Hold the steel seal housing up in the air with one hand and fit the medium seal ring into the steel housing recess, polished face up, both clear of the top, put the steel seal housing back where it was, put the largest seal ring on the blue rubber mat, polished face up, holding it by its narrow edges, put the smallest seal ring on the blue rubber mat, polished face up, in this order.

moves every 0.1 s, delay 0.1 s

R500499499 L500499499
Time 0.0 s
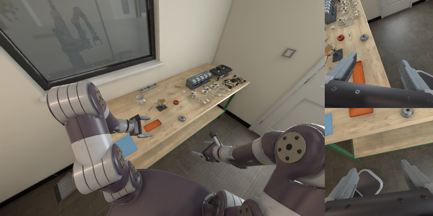C547 R553654316466581547582501557094e563543266 L483642346571559538520535408094e452545297 E515546

B500499501
B500497505
B499493509
R501500500 B499489514
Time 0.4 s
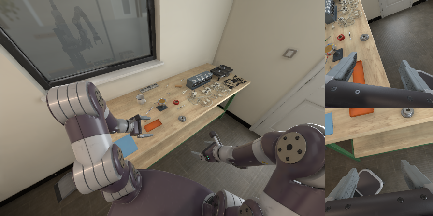C547 R554654316467582547582501557094e563543265 L483642346571559538520535408094e453545297 E515546

R502500499 B499485519
B499481524
B499477529
B499474533
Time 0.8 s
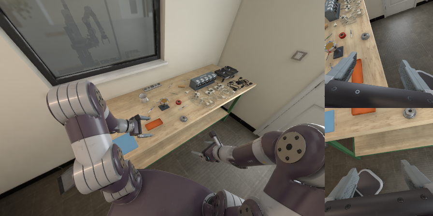C547 R554654316466582547582501557094e563543266 L483642346571559538520535408094e453545297 E515546

B499471538
B498468542
B498464547
B498461551
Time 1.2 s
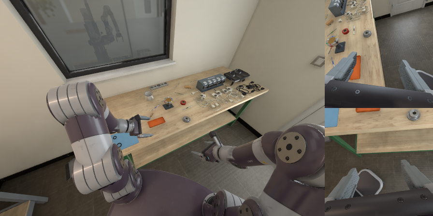C547 R554654316467582547582501557094e563543266 L483642346571559538520535408094e453545297 E515546

B499457555
B499454558
B499451562
B499449566
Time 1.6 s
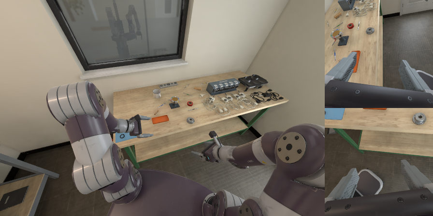C547 R553654316466582547582501557094e563543266 L483641346571559538520535408094e453545297 E515546

L501500500 B499447569
B499445572
B499442575
B499439578
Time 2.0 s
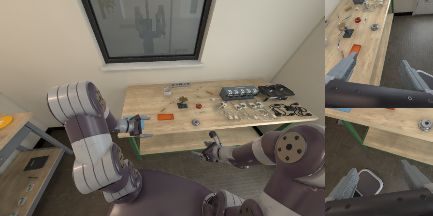C547 R554654317467582547582501557094e564543266 L483642346571559538520535408094e453545297 E515546

B499437580
B499436583
B500435585
B500433586
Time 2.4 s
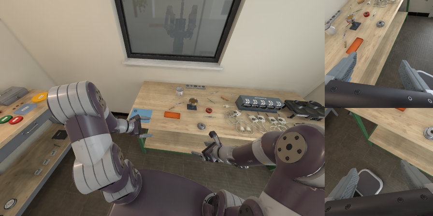C547 R553654317466581547582501557094e563543266 L483641346571559538520535408094e452545298 E515546

B500432587
B500431589
B500431590
B500430591
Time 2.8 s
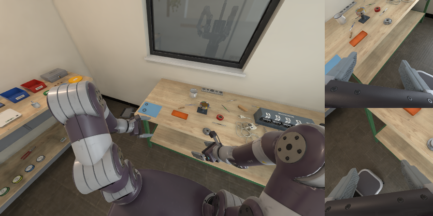C547 R553654317466581547582501557094e563543266 L483641346571559538520535408094e452545298 E515546

B500429591
B500429591
B500430591
B500430591
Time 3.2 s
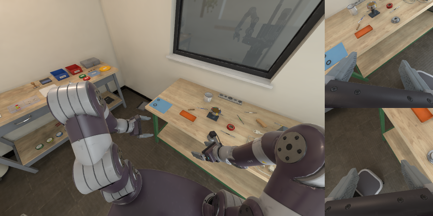C547 R553654317466581547582501557094e563543266 L483641346571559538520535408094e452545298 E515546

B500430591
B500430590
B500431588
B499433587
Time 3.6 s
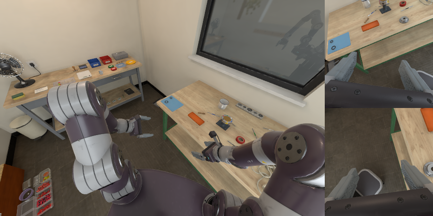C547 R553654317466581547582501557094e563543266 L483641346571559538520535408094e452545298 E515546

B499434585
B500435584
B500437582
B499439579
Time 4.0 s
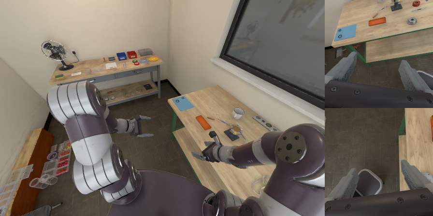C547 R553654317466581547582501557094e563543266 L483641346571559538520535408094e452545298 E515546

B499441576
B499443574
B499445571
B499447568
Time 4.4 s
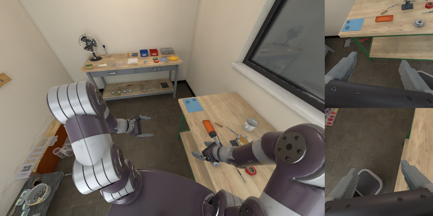C547 R553654317466581547582501557094e563543266 L483641346571559538520535408094e452545297 E515546

B499450564
B499453560
B498456556
B498459553
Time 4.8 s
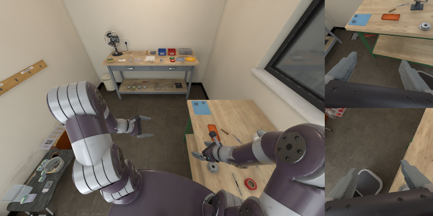C547 R553654317466581547582501557094e562543266 L483642346571559538520535408094e452545297 E515546

B499463549
B499466545
B499469540
B498472536
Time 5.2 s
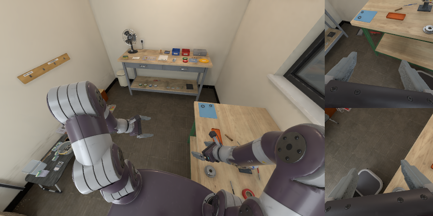C547 R553654316466581547582501557094e563543266 L483642346571559538520535408094e452545297 E515546

B499476531
B499479526
B499483522
B499487517
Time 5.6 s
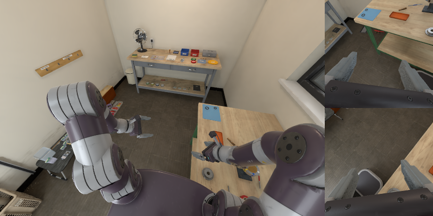C547 R553655316466581547582501557094e562543266 L483642346571559538520535408094e452545297 E515546

B499491512
B499495507
hold
hold
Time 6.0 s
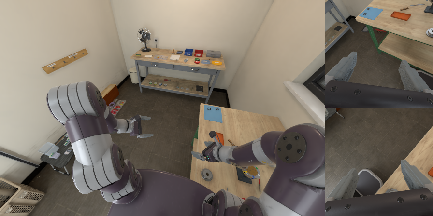C547 R553655316466581547582501557094e562543266 L483642346571559538520535408094e452545297 E515546

hold
hold
hold
hold
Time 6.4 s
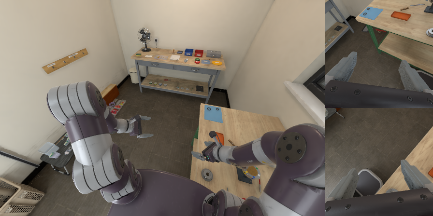C547 R553654316466581547582501557094e563543266 L483642346571559538520535408094e452545297 E515546

E490501
E468504
E436507
E402511
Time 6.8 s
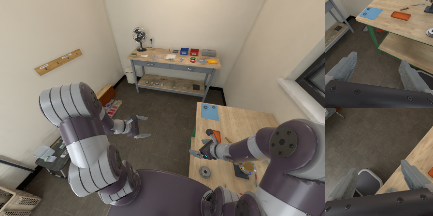C547 R544654321462581544576501565094e559543272 L471641344567559545529535411094e446545292 E509547

E374515
E354517
E346518
E349517
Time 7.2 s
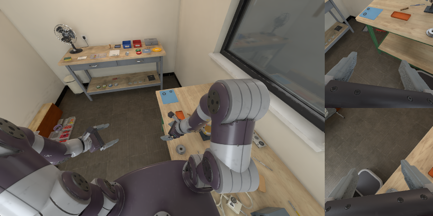C551 R490653331444581516529501596094e529542297 L416640311532559574572535440094e422543253 E476551

E364516
E390513
E423509
hold
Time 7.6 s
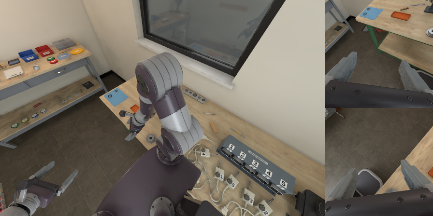C554 R443652313443581487479501598094e494540302 L389639259492559580592535483094e422542212 E447554

hold
hold
hold
hold
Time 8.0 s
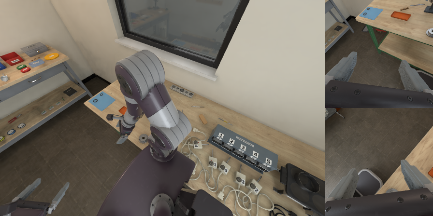C555 R438652309444581483472501596094e489540302 L387639252487559579593535489094e424542207 E443555

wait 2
R506501508500503500463 L507503506499501499494
R512503518500507500500 L516508513499503499500
R520506532501512501500 L527514524498506498500
R527508542501515501500 L535518531497508497500
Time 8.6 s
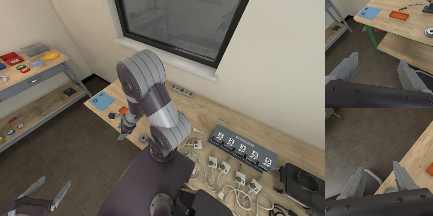C555 R441653314443581487479501598057e490541305 L391641256490560579593534486088e423543210 E443555

R531510549501517501500 L540520535496509496500
R532510551502518500500 L541521536496509496500
R533510550502519500500 L541522536497509496500
R533510549502519500500 L541522535497509496500
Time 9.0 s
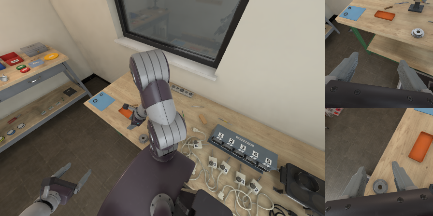C555 R452657334440580502502499600057e495545314 L407650270503565576592527473088e422547221 E443555

R535510548502519500500 L541522535497509495500
R537510547502519500500 L541521536497509495500
R540510545501519500500 L541521536497509496500
R543509542501519500500 L541521535497509496500
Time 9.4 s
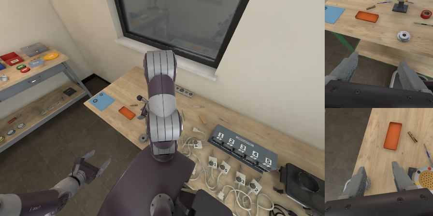C555 R466661353442579519528498596057e502550323 L424660286517568572590520461088e424554237 E443555

R545509539502519500500 L541521535497509496500
R547509537502519500500 L540521535497509496500
R548509535502519500500 L540521536497509496500
R549509533502519500500 L539521536497509496500
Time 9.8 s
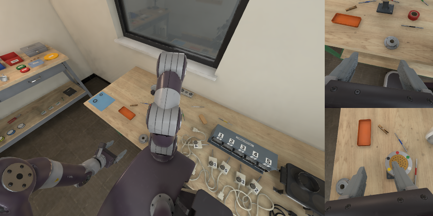C555 R484665370448578534552498585057e512555329 L440669301529570565585512448088e430562253 E443555

R549509533502519500500 L539521536497509496500
R549509533501520500500 L539522535497508495500
R549509532501520500500 L538523535497508495500
R550509532502519500500 L535524532498508496500
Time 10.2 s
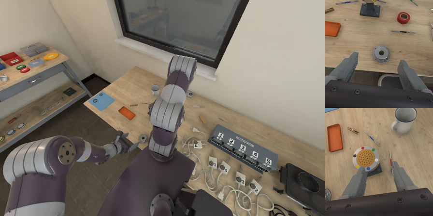C555 R503669384458577548573498568057e521561334 L456679316541571557578504438088e437573267 E443555

R550509532502519500500 L524522521499506497500
R550508533502519500500 L513519510500503498500
R549508532502519500500 L504512503500501499500
R549508532502519501500
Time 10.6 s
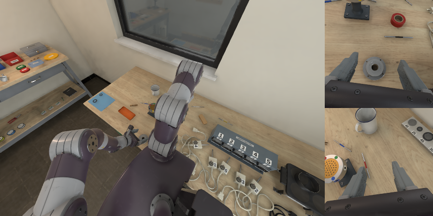C555 R523674398471576559588497547057e528568338 L465688324548571552574500432088e440581273 E443555

R549508532501520501500
R550508532501520500500
R550508531502519500500
R550508531502519500500
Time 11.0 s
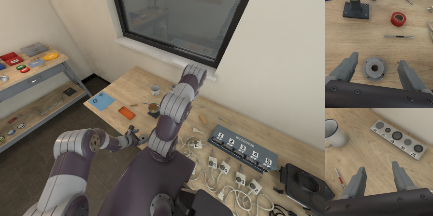C555 R543678412486575565597499522057e535576343 L465689325548571552574500432088e440582273 E443555

R549509532502519500500
R547510534502520500500
R543512536502519500500
R537513536501518500500
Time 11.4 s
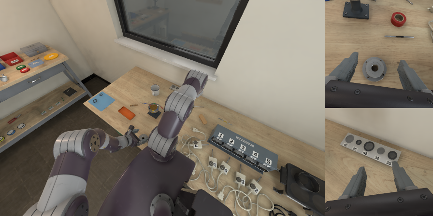C555 R562683426503573568600500496057e539588350 L465689325548571552574500432088e440582273 E443555

R524512530501514500500
R513509523501509499500
R505504512
hold
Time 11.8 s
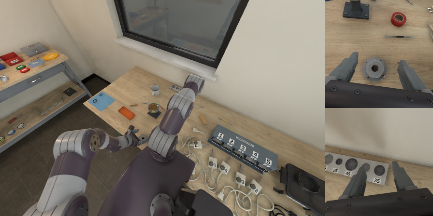C555 R571689438513573567598500480057e540597355 L465689324548571552574500432088e440582273 E443555

R500498500
R500498500501500500500
hold
R499499499
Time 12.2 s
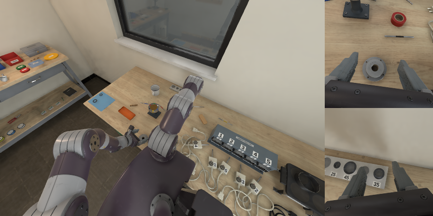C555 R571688439514573567598500480057e540598355 L465689324548571552574500432088e440582273 E443555

hold
hold
R499498497
R498498497 L499498498
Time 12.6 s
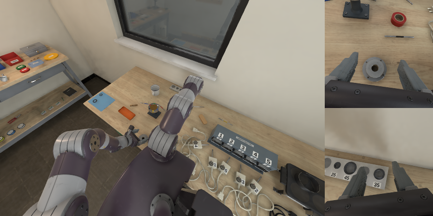C555 R571688439514573567598500480057e540598355 L465689324548571552574500432088e440582273 E443555

R498498497
hold
hold
hold
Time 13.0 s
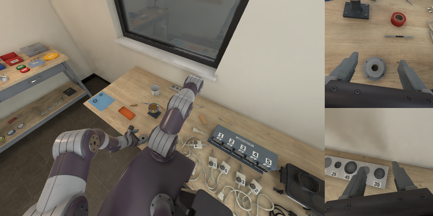C555 R571688438514573567598500480057e539597355 L465688324548571552574500432088e440581273 E443555

R499508501500500500486 L501508500
R498517504 L501518501
R497525507 L501527502
R498527507 L501530503
R498523505 L501527502
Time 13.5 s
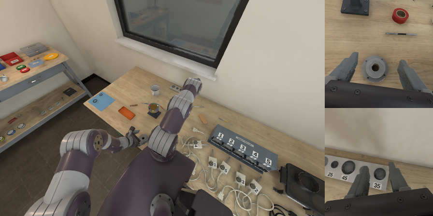C555 R570696441513573567598500480043e539607357 L465697325548571552573500432088e440591276 E443555

R499516502 L500520500
R500510500 L499512499
R500506498 L499508498
R500504498 L500506499
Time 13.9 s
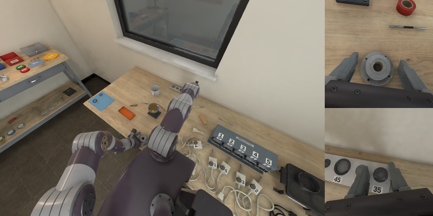C555 R570703442514573567598500480043e539613357 L466705326548571552573500432088e440597277 E443555

R500504498 L500505499
hold
hold
R499502498500500500484 L500501499500500500476
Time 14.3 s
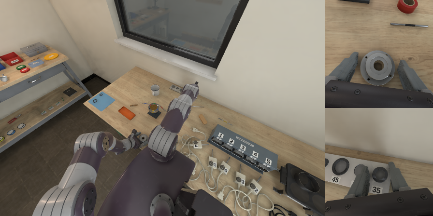C555 R570704443513572568598500480043e539615358 L466706326548571552574500432088e440598278 E443555

hold
hold
hold
hold
R499502498499500500490
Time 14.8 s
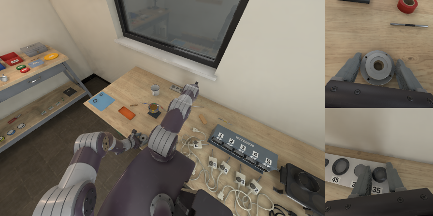C555 R570704443513572568598500480034e539615358 L466706326548570552574500432075e440598278 E443555

hold
hold
hold
R498492496500498500500 L500491499499502500500
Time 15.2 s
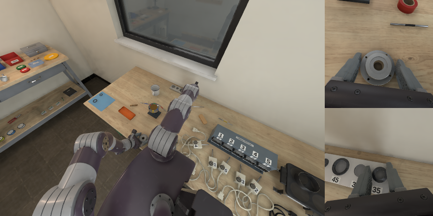C555 R570704443513572568598500480034e539615358 L466706326548570552574500432075e440598278 E443555

R495483493500495500500 L499480501499503500500
R487472483500489500500 L493466509501506500500
R478469471499483500500 L486460514501508500500
R471471464500480500500 L478462522501509500500
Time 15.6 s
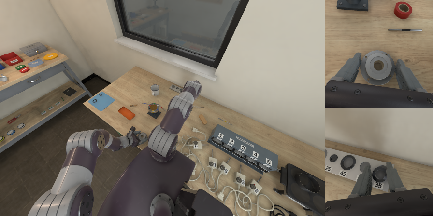C555 R566695436505572569600500494034e540602354 L463695328552571548568500427075e436589276 E443555

R467477463499479501500 L473471529501510500500
R463481465499478501500e503467490 L469479535501510499500e488499503
R460484467499478501500 L468485535500509500500
R458485468500479501500 L473489528501507500500
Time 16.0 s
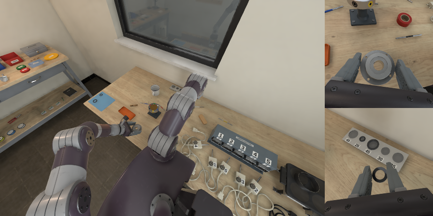C555 R552688422485573567597499523034e541588349 L451687342558571539557499418075e429590278 E443555

R457486469500479501500 L480493519501505500500
R456486470500478501500 L489494510
R456487470499478501500
R456487470499478501500
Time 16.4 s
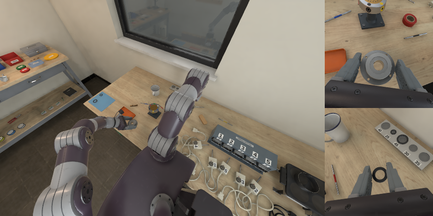C555 R535682410466573560587499550034e538579346 L446686347560571537553499415075e426595280 E443555

R456487470500479501500
R456487470500479501500
R455487470499478501500
R456487470499478501500
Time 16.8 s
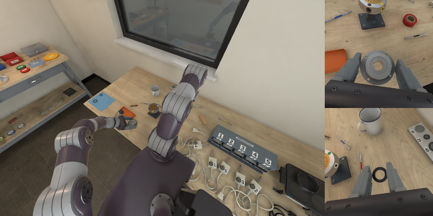C555 R517677398450573547569500573034e533572344 L446686347560571537553500415075e426594280 E443555

R456489469500479501500
R456491469500479501500
R456492469500479500500
R456494469500478500500
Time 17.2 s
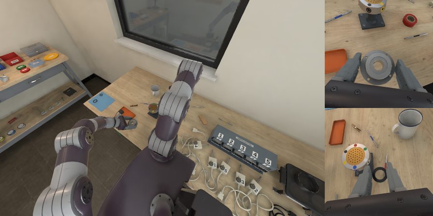C555 R500674386439573531545499589034e526567343 L446686347560571537553500415075e426594280 E443555

R455495468500478501500
R455497468499479501500
R456498468499479501500
R457499469500479500500
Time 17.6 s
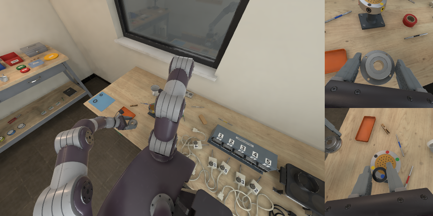C555 R482673373432573511517500599034e517565344 L446686347560571537553500415075e426594280 E443555

R457499468500479500500
R457499468500479501500
R457499468500479501500
R457500469500479501500
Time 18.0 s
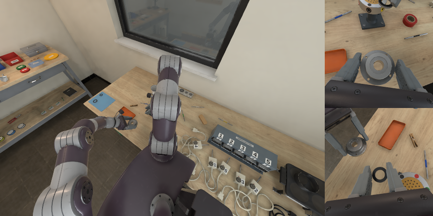C555 R465673361432573491487500599034e505565344 L446686347560571537553500415075e426594280 E443555

R457500469500479500500
R457500469500480500500
R458501471500481501500
R466502476500486501500
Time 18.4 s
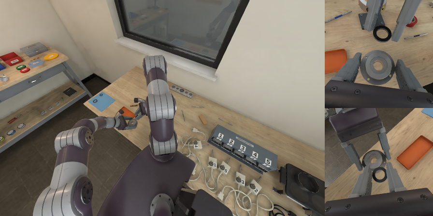C555 R448674349437573473460500592034e490566344 L446686347560571537553500415075e426594280 E443555

R476501483500492501500
R488500491
R496499496
hold
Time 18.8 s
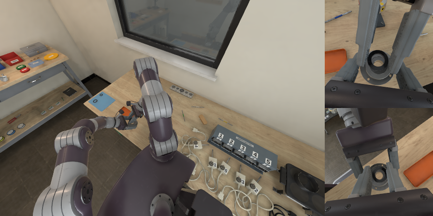C555 R441675345439572468454500589034e484567343 L446686347560571537553500415075e427594280 E443555

hold
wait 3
R501499498
hold
R501499499
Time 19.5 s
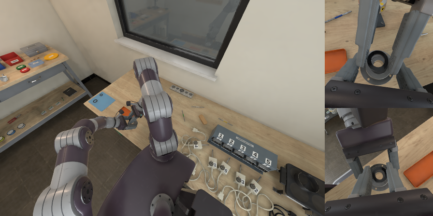C555 R441675345439572468454500589034e484567343 L446686347560571537553500415075e427594280 E443555

hold
hold
R501502496
R501505494
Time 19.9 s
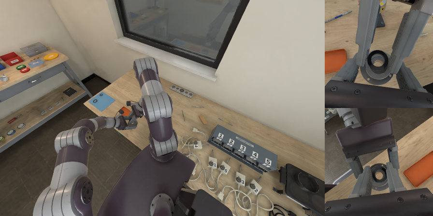C555 R441675345439572468454500589034e484567343 L446686347560571537553500415075e427594280 E443555

R501508495
R501508497
R500508498
R500507498
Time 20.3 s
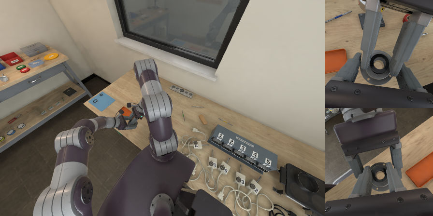C555 R442678343439572468454500589034e484570345 L446686347560571537553500415075e427594280 E443555

R500504498
hold
R501499498
hold
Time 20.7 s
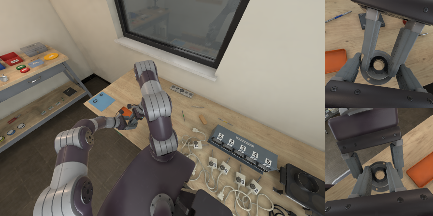C555 R442680343439572468454500589034e484571345 L446686347560571537553500415075e427594280 E443555

hold
hold
R500500498
R500501498500497500500
R501501498500495500500
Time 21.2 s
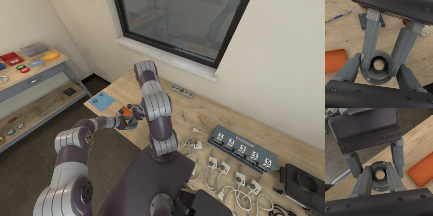C555 R442681343439572468453500588034e483572345 L446686347560571537553500415075e427594280 E443555

R501501498500494500500
R501500498500495500500
hold
R500499498500499500500
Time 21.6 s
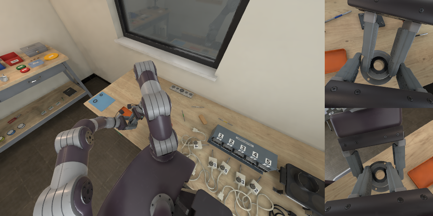C555 R442681343442572463447500585034e483572346 L446686347560571537553500415075e427594280 E443555

hold
hold
R501500499501500500510
R501500499501500500508
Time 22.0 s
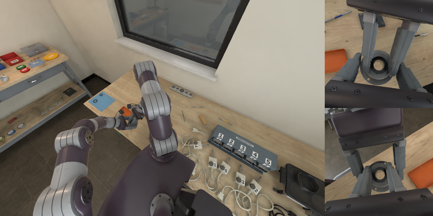C555 R442681343442572463446500584036e483572346 L446686347560571537553500415075e427594280 E443555

R501498498
R500492498
R500486498
R500482498
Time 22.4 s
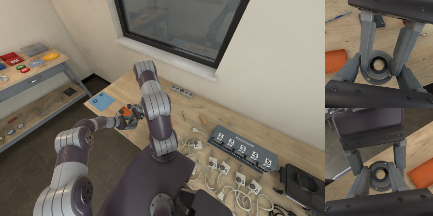C555 R442679343442572463446500584042e483570345 L446685347560571537553500415075e427594280 E443555

R500483498
R500489499
hold
hold
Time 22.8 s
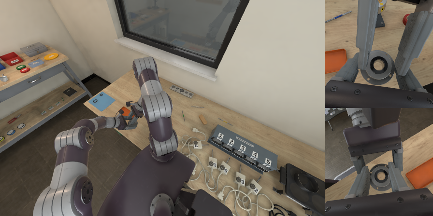C555 R442674343442573463446500584042e484566343 L446685347560571537553500415075e427594280 E443555

hold
R508497503 L507500491500498500500
R517495509500501500500 L515503483500496500500
R528494517500507500500 L524507473500493500500
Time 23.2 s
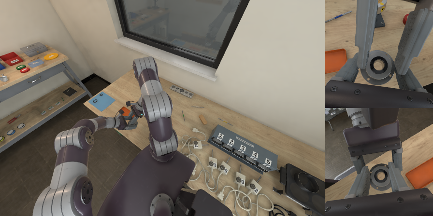C555 R444674344442572463446500584042e487566344 L448686345559571538555500416075e429592279 E443555

R534494522500513500525 L529510467500492500500
R537495525500517500500 L531515463500491500500
R537497526500519499500 L529519465499491499500
R537499528500520499500 L522524471499491499500
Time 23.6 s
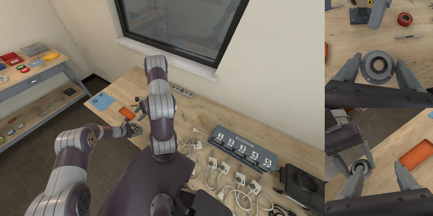C555 R457672355435572475463500593067e499565345 L460692333554571546565500424075e436589276 E443555

R536500529500520499500 L516527479500492500500
R536500529500520500500 L510524487500494500500
R537500528500521500500 L505518493500496500500
R537499528501521499500 L501511497
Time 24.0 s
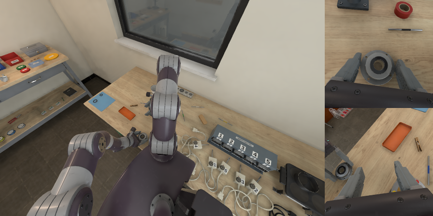C555 R472672367431572493491501600067e511566346 L466703326549571551572500431075e440596276 E443555

R537499528501521499500 L500508497
R537499528500520499500e513502497 L500505498e500504511
R538500529500520500500 L500503499
R538500529500520500500 L500501499
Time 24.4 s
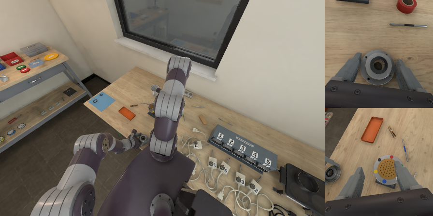C555 R487672380433573513520501598067e520567344 L466707326548571551573500432075e440599279 E443555

R538500528501521500500
R539501527501521499500
R540501525500521499500
R541502523500520499500
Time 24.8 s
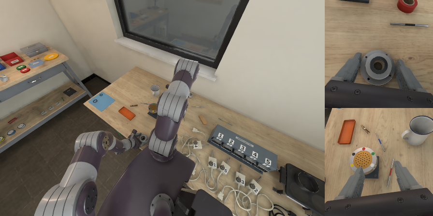C555 R502673392439573532547501588067e527569343 L465707326548571552573500432075e439599279 E443555

R542503521501520499500
R543504519501521500500
R544505517500521500500
R545505515500521499500
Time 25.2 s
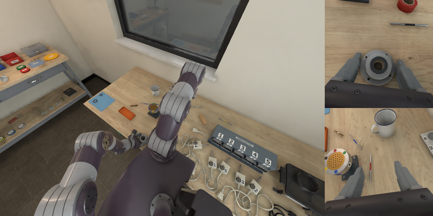C555 R520675401450573548570501571067e534572343 L465707326548571552573500432075e439599279 E443555

R545506513500521499500
R545507512501521499500
R546507512501521499500
R546507511500521499500
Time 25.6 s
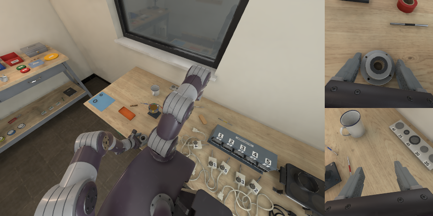C555 R538678407466573560588501548067e539576342 L465707326548571552573500432075e439599279 E443555

R545507511500521500500
R546507511500521500500
R546507511500521499500
R546507510500521499500
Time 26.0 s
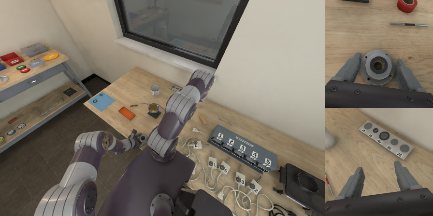C555 R557681412484573566598501521067e544582342 L465707326548571552573500432075e439599279 E443555

R546507510501521499500
R545507511501521499500
R544506510500520499500
R537505508500517499500
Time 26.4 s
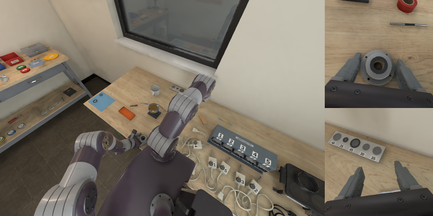C555 R575685417504573568600501493067e547588344 L465707326548571552573500432075e439599279 E443555

R527503506500513499500
R514501503
R504499501500503499500
hold
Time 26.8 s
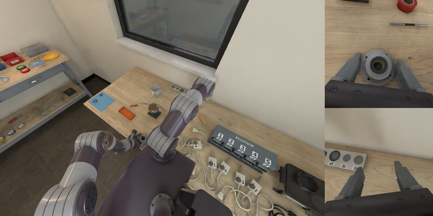C555 R585687419514573566598501478067e548591345 L465707326548571551573500432075e439599279 E443555

hold
hold
hold
hold
R499499500
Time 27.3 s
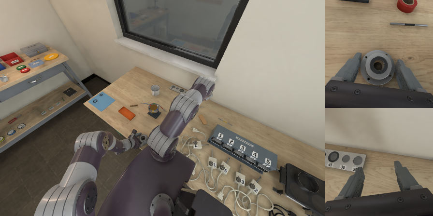C555 R585686420515573566597500478067e548592345 L465707326548571551573500432075e439599279 E443555

hold
R499499499
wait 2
L500501499500499500512
hold
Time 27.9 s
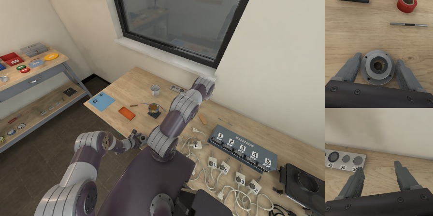C555 R585687420515573566597500478067e548592345 L465707326548571552573500432081e439599279 E443555

L501501499
hold
L501497499
L500490499
L497478497
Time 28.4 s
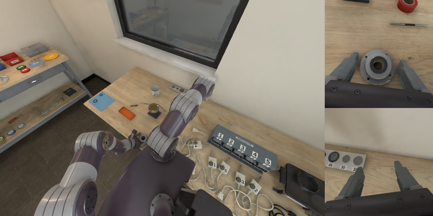C555 R585687420515573566597500478067e548592345 L466706326548571552573500432087e440597278 E443555

L491467493
L484464486
L475467479
L470473474
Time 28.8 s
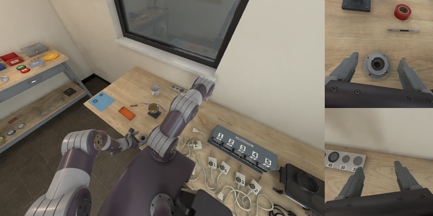C555 R585687420515573566597500478067e548592345 L461693322547571552574501432087e435584273 E443555

L467480472
L471487475
L478492482
L487496489
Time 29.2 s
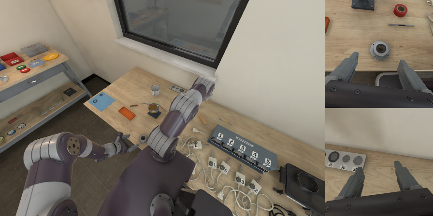C555 R585686420515573566597500478067e548592345 L449686312548571552574500432087e426577266 E443555

hold
L498499498
hold
hold
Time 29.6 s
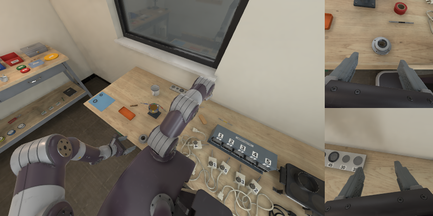C555 R585687420515573566597500478067e548592345 L446685310548571552574500432087e424577265 E443555

B503500500
B514500500
B528501500
B542502500
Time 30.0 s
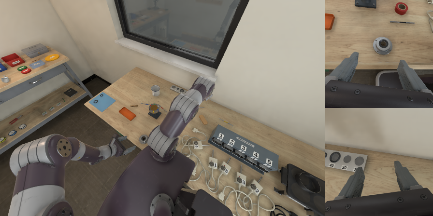C555 R584686421515573567597501478067e545592347 L445685311547571552574501432087e421577267 E443555

B553502500
B560502499
B562502499
B561503500
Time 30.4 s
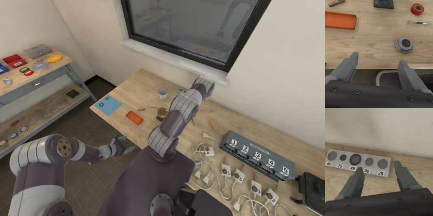C555 R585687420515573566597500478067e549592345 L447685310548571552574500432087e425577265 E443555

L502499498 B555502500
B545502500
B532501500
B518501500
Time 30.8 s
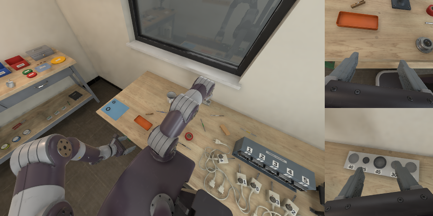C555 R586687419516573566597499478067e550592344 L448686309548571552573500432087e426577264 E443555

hold
hold
hold
hold
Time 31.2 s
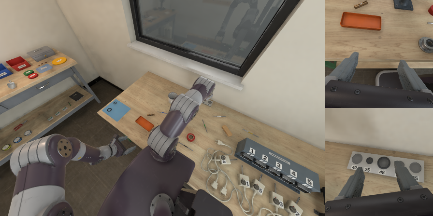C555 R585687420515573566597500477067e547592345 L446685310548571552573500432087e424577266 E443555

hold
hold
hold
hold
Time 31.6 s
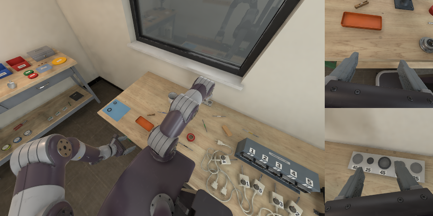C555 R585687420515573566597500478067e548592345 L447685310548571552573500432087e425577265 E443555

R503505503500500500486
R505512509
R509522516
R512527520
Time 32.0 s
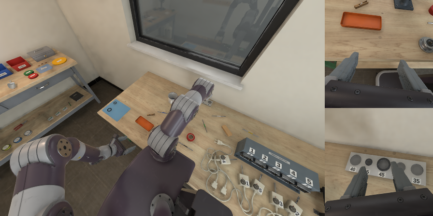C555 R587691424515574566597500478053e550598348 L447685310548571552574500432087e424577266 E443555

R511527517
R509522513
R506515508
R503511504
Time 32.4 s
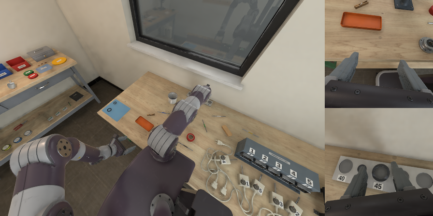C555 R591702430515574566598500478053e551612350 L446685310548571552574500432087e424577265 E443555

R501508502
R500507500
R500504499
R499503499
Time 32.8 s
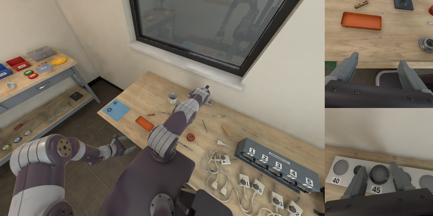C555 R592705431515574566597500478053e551616350 L447685310548571552573500432087e424577265 E443555

hold
hold
R499502498
hold
R499502498500500500484
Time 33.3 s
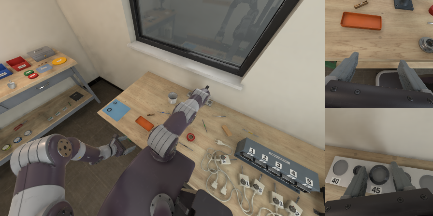C555 R592705431515573566597500478053e551617351 L447685310548571552573500432087e424577266 E443555

hold
hold
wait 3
R498493497499499499490
R495484493499498499500
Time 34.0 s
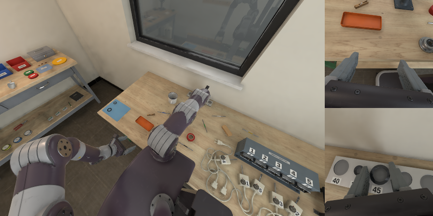C555 R592705431515573567597500478044e551616351 L447685310548571552573500432087e425577266 E443555

R486475481500495500500
R476474467500492501500
R466476461500490501500
R458482462499489501500
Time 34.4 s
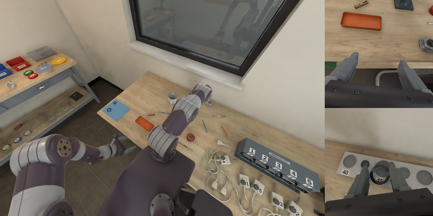C555 R585696422511573568599499485044e550599346 L446685310548571552573500432087e424577265 E443555

R452486467499488501500
R449488472499488501500
R447489475500488501500
R445489477500489501500
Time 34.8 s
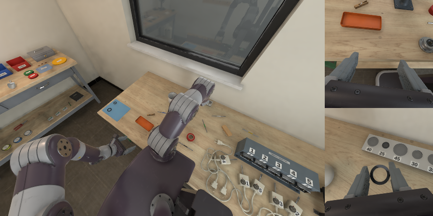C555 R567690409500573568600499500044e544586341 L447685310548571552573500432087e424577266 E443555

R445489478500489501500
R444489479500488501500
R444490481500488501500
R443492483500488501500
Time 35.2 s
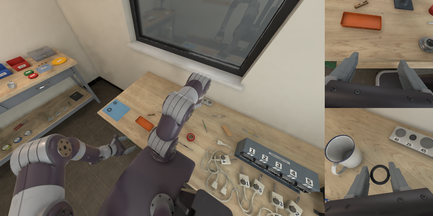C555 R545686400490573567599499516044e535578338 L447685310548571552573500432087e424577266 E443555

R442494486500489501500e477489503 Le501500499
R441496489500489501500
R441498493500489501500
R440501495500489501500
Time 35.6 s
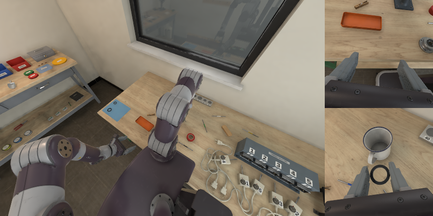C555 R522684395480574565595499530044e524575339 L447686310548571552573500432087e425577265 E443555

R440502497500488501500
R441503500500488501500
R441504500500489501500
R441503500501489501500
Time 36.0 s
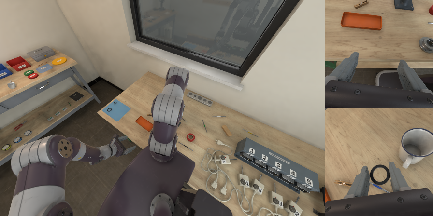C555 R498686394470574560590500545044e511576342 L447686310548571552574500432087e425577265 E443555

R441503500501489501500
R441503499500489501500
R441503499500489500500
R441503499500489500500
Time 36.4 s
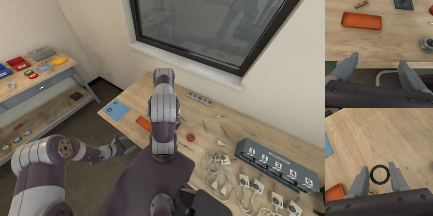C555 R474688394461574555582500557044e497579344 L447686310548571552574500432087e425577265 E443555

R441503500500489501500
R441503500501489501500
R441502499501489501500
R442502499500489501500
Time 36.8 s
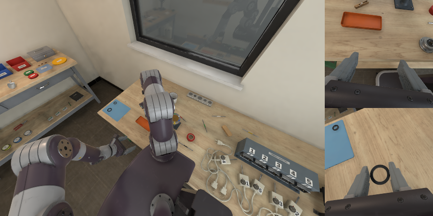C555 R450690394454574549572499569044e483582344 L447686310548571552574500432087e425577265 E443555

R442502499500489501500
R442503499500489501500
R442505499500489501500
R444508499500489501500
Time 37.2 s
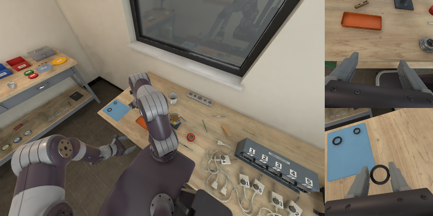C555 R427692394447574541561500579044e471587344 L447686310548571552574500432087e425577265 E443555

R450514499501490500500
R459519499501491500500
R473520498500493501500
R485518498500495501500
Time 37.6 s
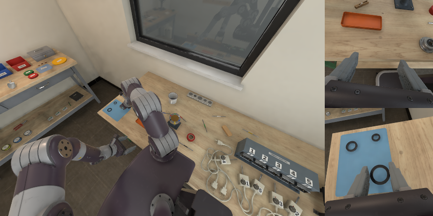C555 R408699394442574534550499587044e462598346 L447686310548571552574500432087e426577265 E443555

R494514499500497501500
R498510499
R500506499
R500505498
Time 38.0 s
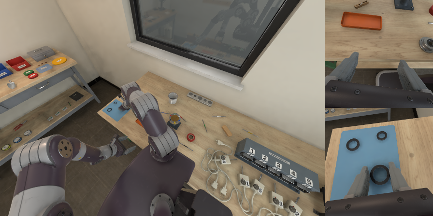C555 R405705394440573531547500589044e461603347 L447686310548571552573500432087e425577265 E443555

R500504498
R500503498
hold
R501502499
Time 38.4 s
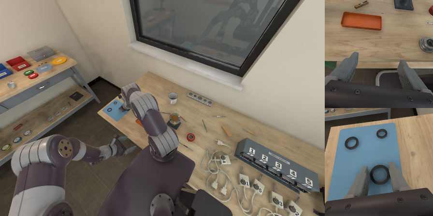C555 R405707394440573532547500588044e461605347 L447686310548571552573500432087e425577265 E443555

hold
hold
R501502499500500499510
R500502499500500499508
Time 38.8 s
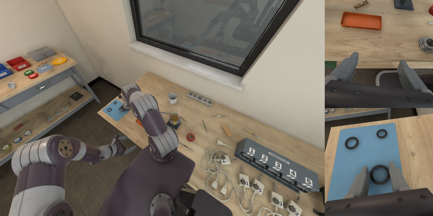C555 R405707394440573532547500588046e461605348 L447686310548571552573500432087e425577266 E443555

hold
hold
R500495499
R501486499501501500500
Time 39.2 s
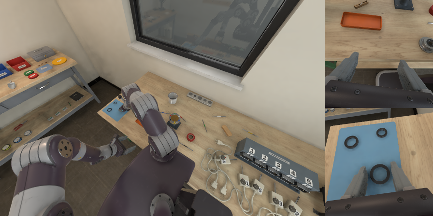C555 R405707394440574531546500589052e461604347 L447686310548571552573500432087e425577266 E443555

R508474501501503500487
R520463503500507500500
R534463505500509500500
R545471507500510500500
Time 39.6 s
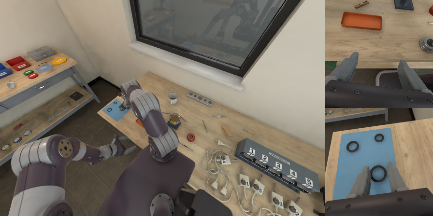C555 R411696395442573536552500585039e466592345 L447686310548571552573500432087e426577265 E443555

R552481509500510500500
R555487510500511500500
R556489510500511500500
R557490509500511500500
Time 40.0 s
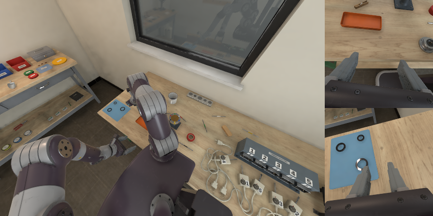C555 R431689399448573544564500577039e477584345 L447686310548571552573500432087e425577265 E443555

R558490509500511500500
R558490509500511499500
R557490510500511499500
R557490510500511500500
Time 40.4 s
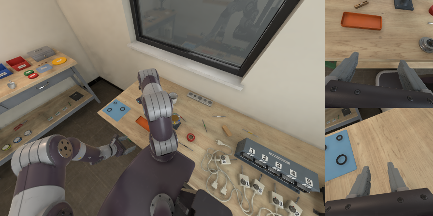C555 R455685404455573551575500566039e490579346 L447686310548571552573500432087e425577265 E443555

R558490510500511500500
R558489510500511499500
R558489509500511499500
R558489509500511500500
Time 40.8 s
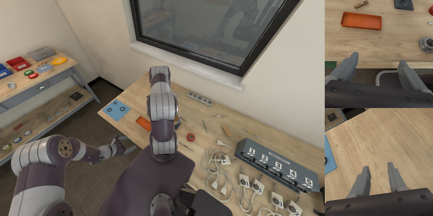C555 R478681409463573557584500554039e502576345 L447686310548571552573500432087e425577265 E443555

R558490509500511500500
R558490510500511499500
R558490509500511499500
R558490509500511499500
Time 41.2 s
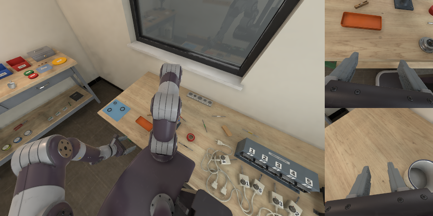C555 R501677414472573562591500541039e514573345 L447686310548571552573500432087e425577265 E443555

R558493509500511500500
R559496509501511500500
R559501509501511499500
R558506509500511499500
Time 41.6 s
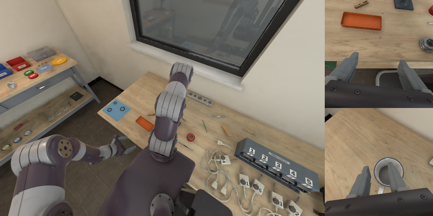C555 R524676418481573566596501527039e525575346 L447686310548571552573500432087e425577265 E443555

R557510509500512500500
R556514508500512500500
R556517508500511499500
R555518508501511499500
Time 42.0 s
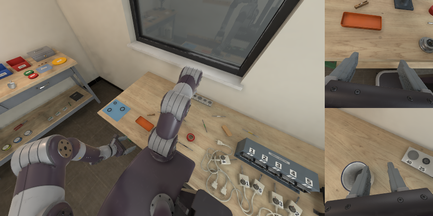C555 R547681423491574567599501512039e535583348 L447686310548571552574500432087e425577265 E443555

R555519508501511499500
R554519510501512499500
R551521514500512499500
R546522519500511499500
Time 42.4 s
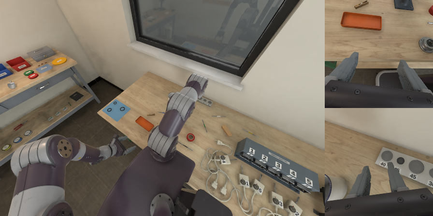C555 R568690428502573568600501497039e544596350 L447686310548571552574500432087e424577265 E443555

R535521521501509499500
R520516520501506499500
R508509515501504499500
R502502507
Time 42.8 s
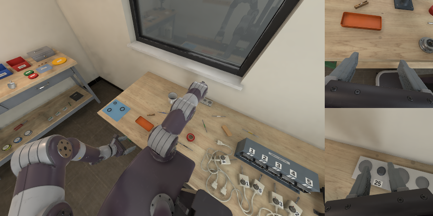C555 R580698436509574567599500487039e546609354 L446686310548571552574500432087e424577265 E443555

hold
hold
hold
R500505500500500500494
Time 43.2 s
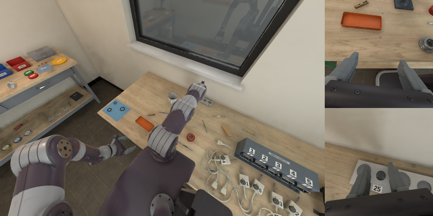C555 R581698437510573567599500485039e546610354 L447686310548571552573500432087e424577265 E443555

R500511500
R499513499
R500509499
R499507498
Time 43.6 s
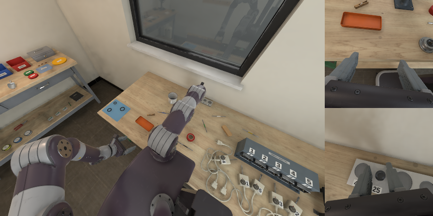C555 R581703438510573567599500485033e546615354 L447686310548571552573500432087e424577265 E443555

R499505498
R499504498
R500503499
hold
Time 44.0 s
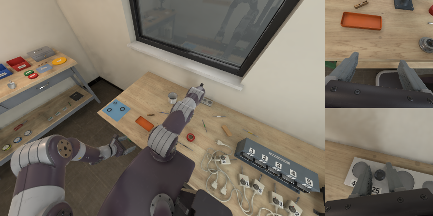C555 R581705438510573567599500485033e546618354 L447686310548571552573500432087e424577265 E443555

hold
hold
R499501498500500500484
hold
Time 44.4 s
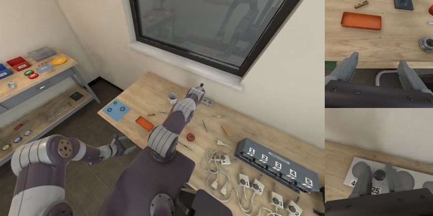C555 R581705438510573568599500486027e546618354 L447686310548571552573500432087e425577266 E443555

hold
hold
hold
R499501498500500500490
hold
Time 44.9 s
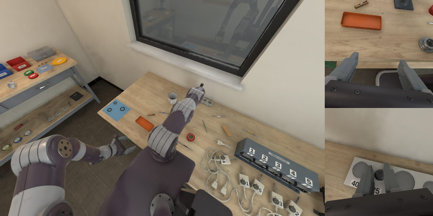C555 R581705438510573568599500486024e546618354 L447686310548571552573500432087e425577265 E443555

hold
R498492496
R495483492499498500500
R486475480500495500500
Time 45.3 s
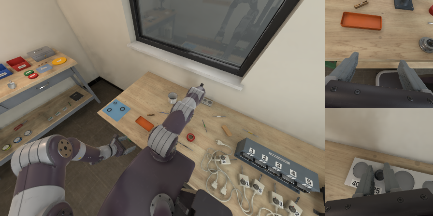C555 R580702437509573568599500486024e546614353 L447686310548571552573500432087e424577265 E443555

R474473467500492500500
R463472463500490500500
R456473467499489501500
R451473477499489501500
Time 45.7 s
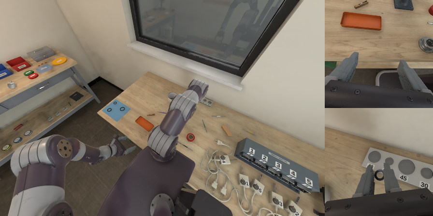C555 R568691424502573569600499498024e543595348 L447686310548571552573500432087e424577265 E443555

R448473485499489501500
R446472491499489501500
R444473494500489501500
R443475495500489501500
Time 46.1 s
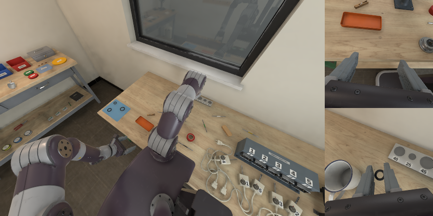C555 R547680419492573568599499512024e533580345 L447686310548571552573500432087e425577265 E443555

R442479495500489501500
R441483495500489501500
R440488495500489501500
R439493495500489500500
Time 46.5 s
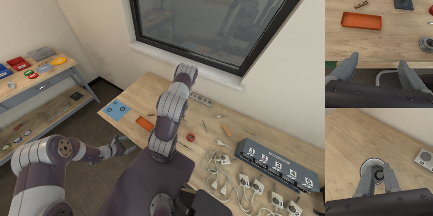C555 R523674417482573566596500526024e522573344 L447686310548571552573500432087e425577265 E443555

R439496495500489500500
R439498494500490501500
R439498494500490501500
R439498494500489501500
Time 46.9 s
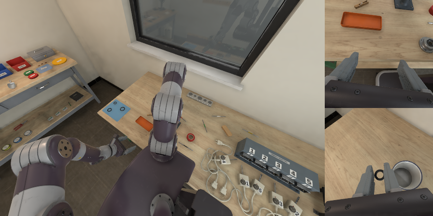C555 R499673415473573563592499540024e510571343 L447686310548571552573500432087e425577265 E443555

R439498494500489501500
R438498494500489501500
R439498494500489500500
R439499493500490500500
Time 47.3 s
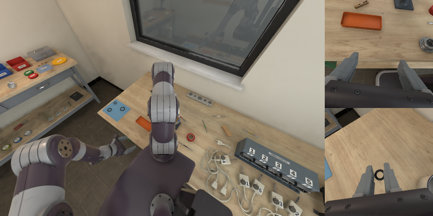C555 R474673413465574558585500553024e498571343 L447686310548571552573500432087e425577265 E443555

R439498493501490501500
R439498493501489501500
R440498494500489501500
R440501494500490501500
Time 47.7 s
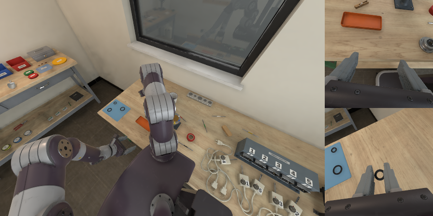C555 R450673410457573552577500564024e486573343 L447686310548571552574500432087e425577265 E443555

R440503494500490501500
R441508493500489501500
R442512493500489501500
R444517493501490500500
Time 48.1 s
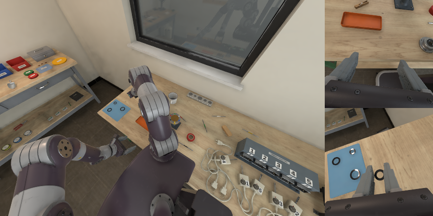C555 R425677408449574545566500575024e474579345 L447686310548571552574500432087e425577265 E443555

R445521494501490500500
R447526494501490501500
R451530494500490501500
R458534494500490501500
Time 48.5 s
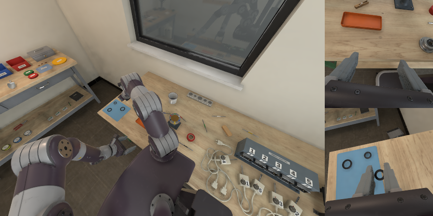C555 R404688406444574537555500583024e462592348 L447686310548571552574500432087e426577265 E443555

R465535495501491501500e479539510 Le500501499
R477531496501493501500
R487524497501495501500
R495517498
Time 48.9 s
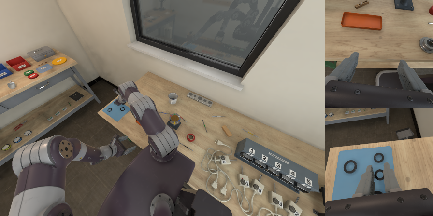C555 R394702404440573531546500589024e456606350 L447686310548571552574500432087e426578265 E443555

R498511499
R500508498500499500500
R500505498
R500504499
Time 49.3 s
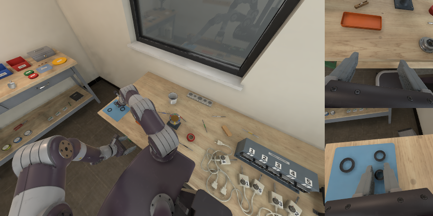C555 R393707404439573530545500589024e456611351 L447686310548571552574500432087e426578265 E443555

R500503499
R501501499
hold
hold
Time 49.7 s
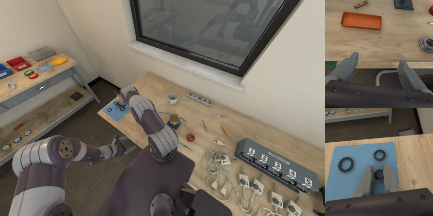C555 R393707405439573530545500589024e456612351 L447686310548571552573500432087e426578265 E443555

R501501499500501500510
R501501499500501500508
hold
R499499499
R499497498
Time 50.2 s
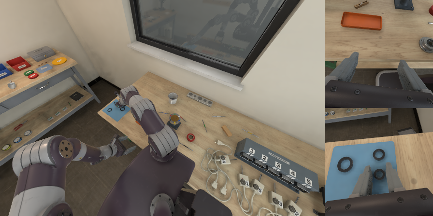C555 R393708405439573531546501589032e456612351 L447686310548571552573500432087e426578265 E443555

R500491498
R501483498
R505471497
R509463494
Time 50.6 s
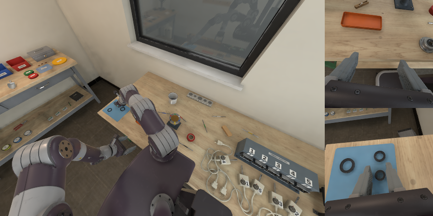C555 R393703404439573531546500589032e457606350 L447686310548571552573500432087e426578265 E443555

R515460490
R518463488
R517472489
R513482491
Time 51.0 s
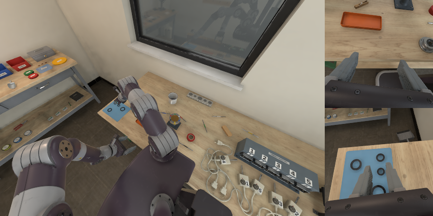C555 R399688402439573532546500589032e461590348 L447686310548571552573500432087e426578265 E443555

R507492494
hold
hold
hold
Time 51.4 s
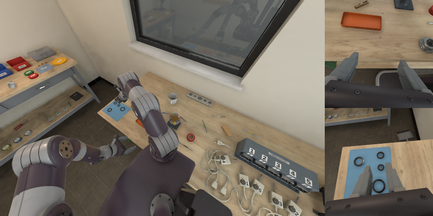C555 R402685400439573531546500589032e462588348 L447686310548571552573500432087e426578265 E443555

R501498498
hold
hold
hold
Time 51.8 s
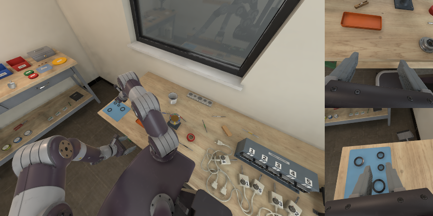C555 R402685400439573531546500589032e462587348 L447686310548571552573500432087e426578265 E443555

hold
hold
hold
hold
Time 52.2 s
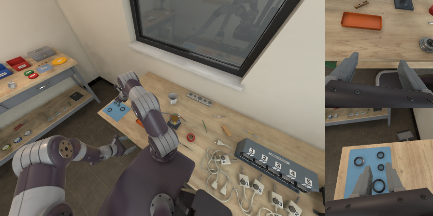C555 R402685400439573531546500589032e462587348 L447686310548571552573500432087e426578265 E443555

hold
hold
hold
hold
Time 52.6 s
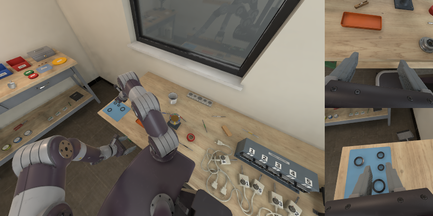C555 R402685400439573531546500589032e462587348 L447686310548571552573500432087e426578265 E443555

done
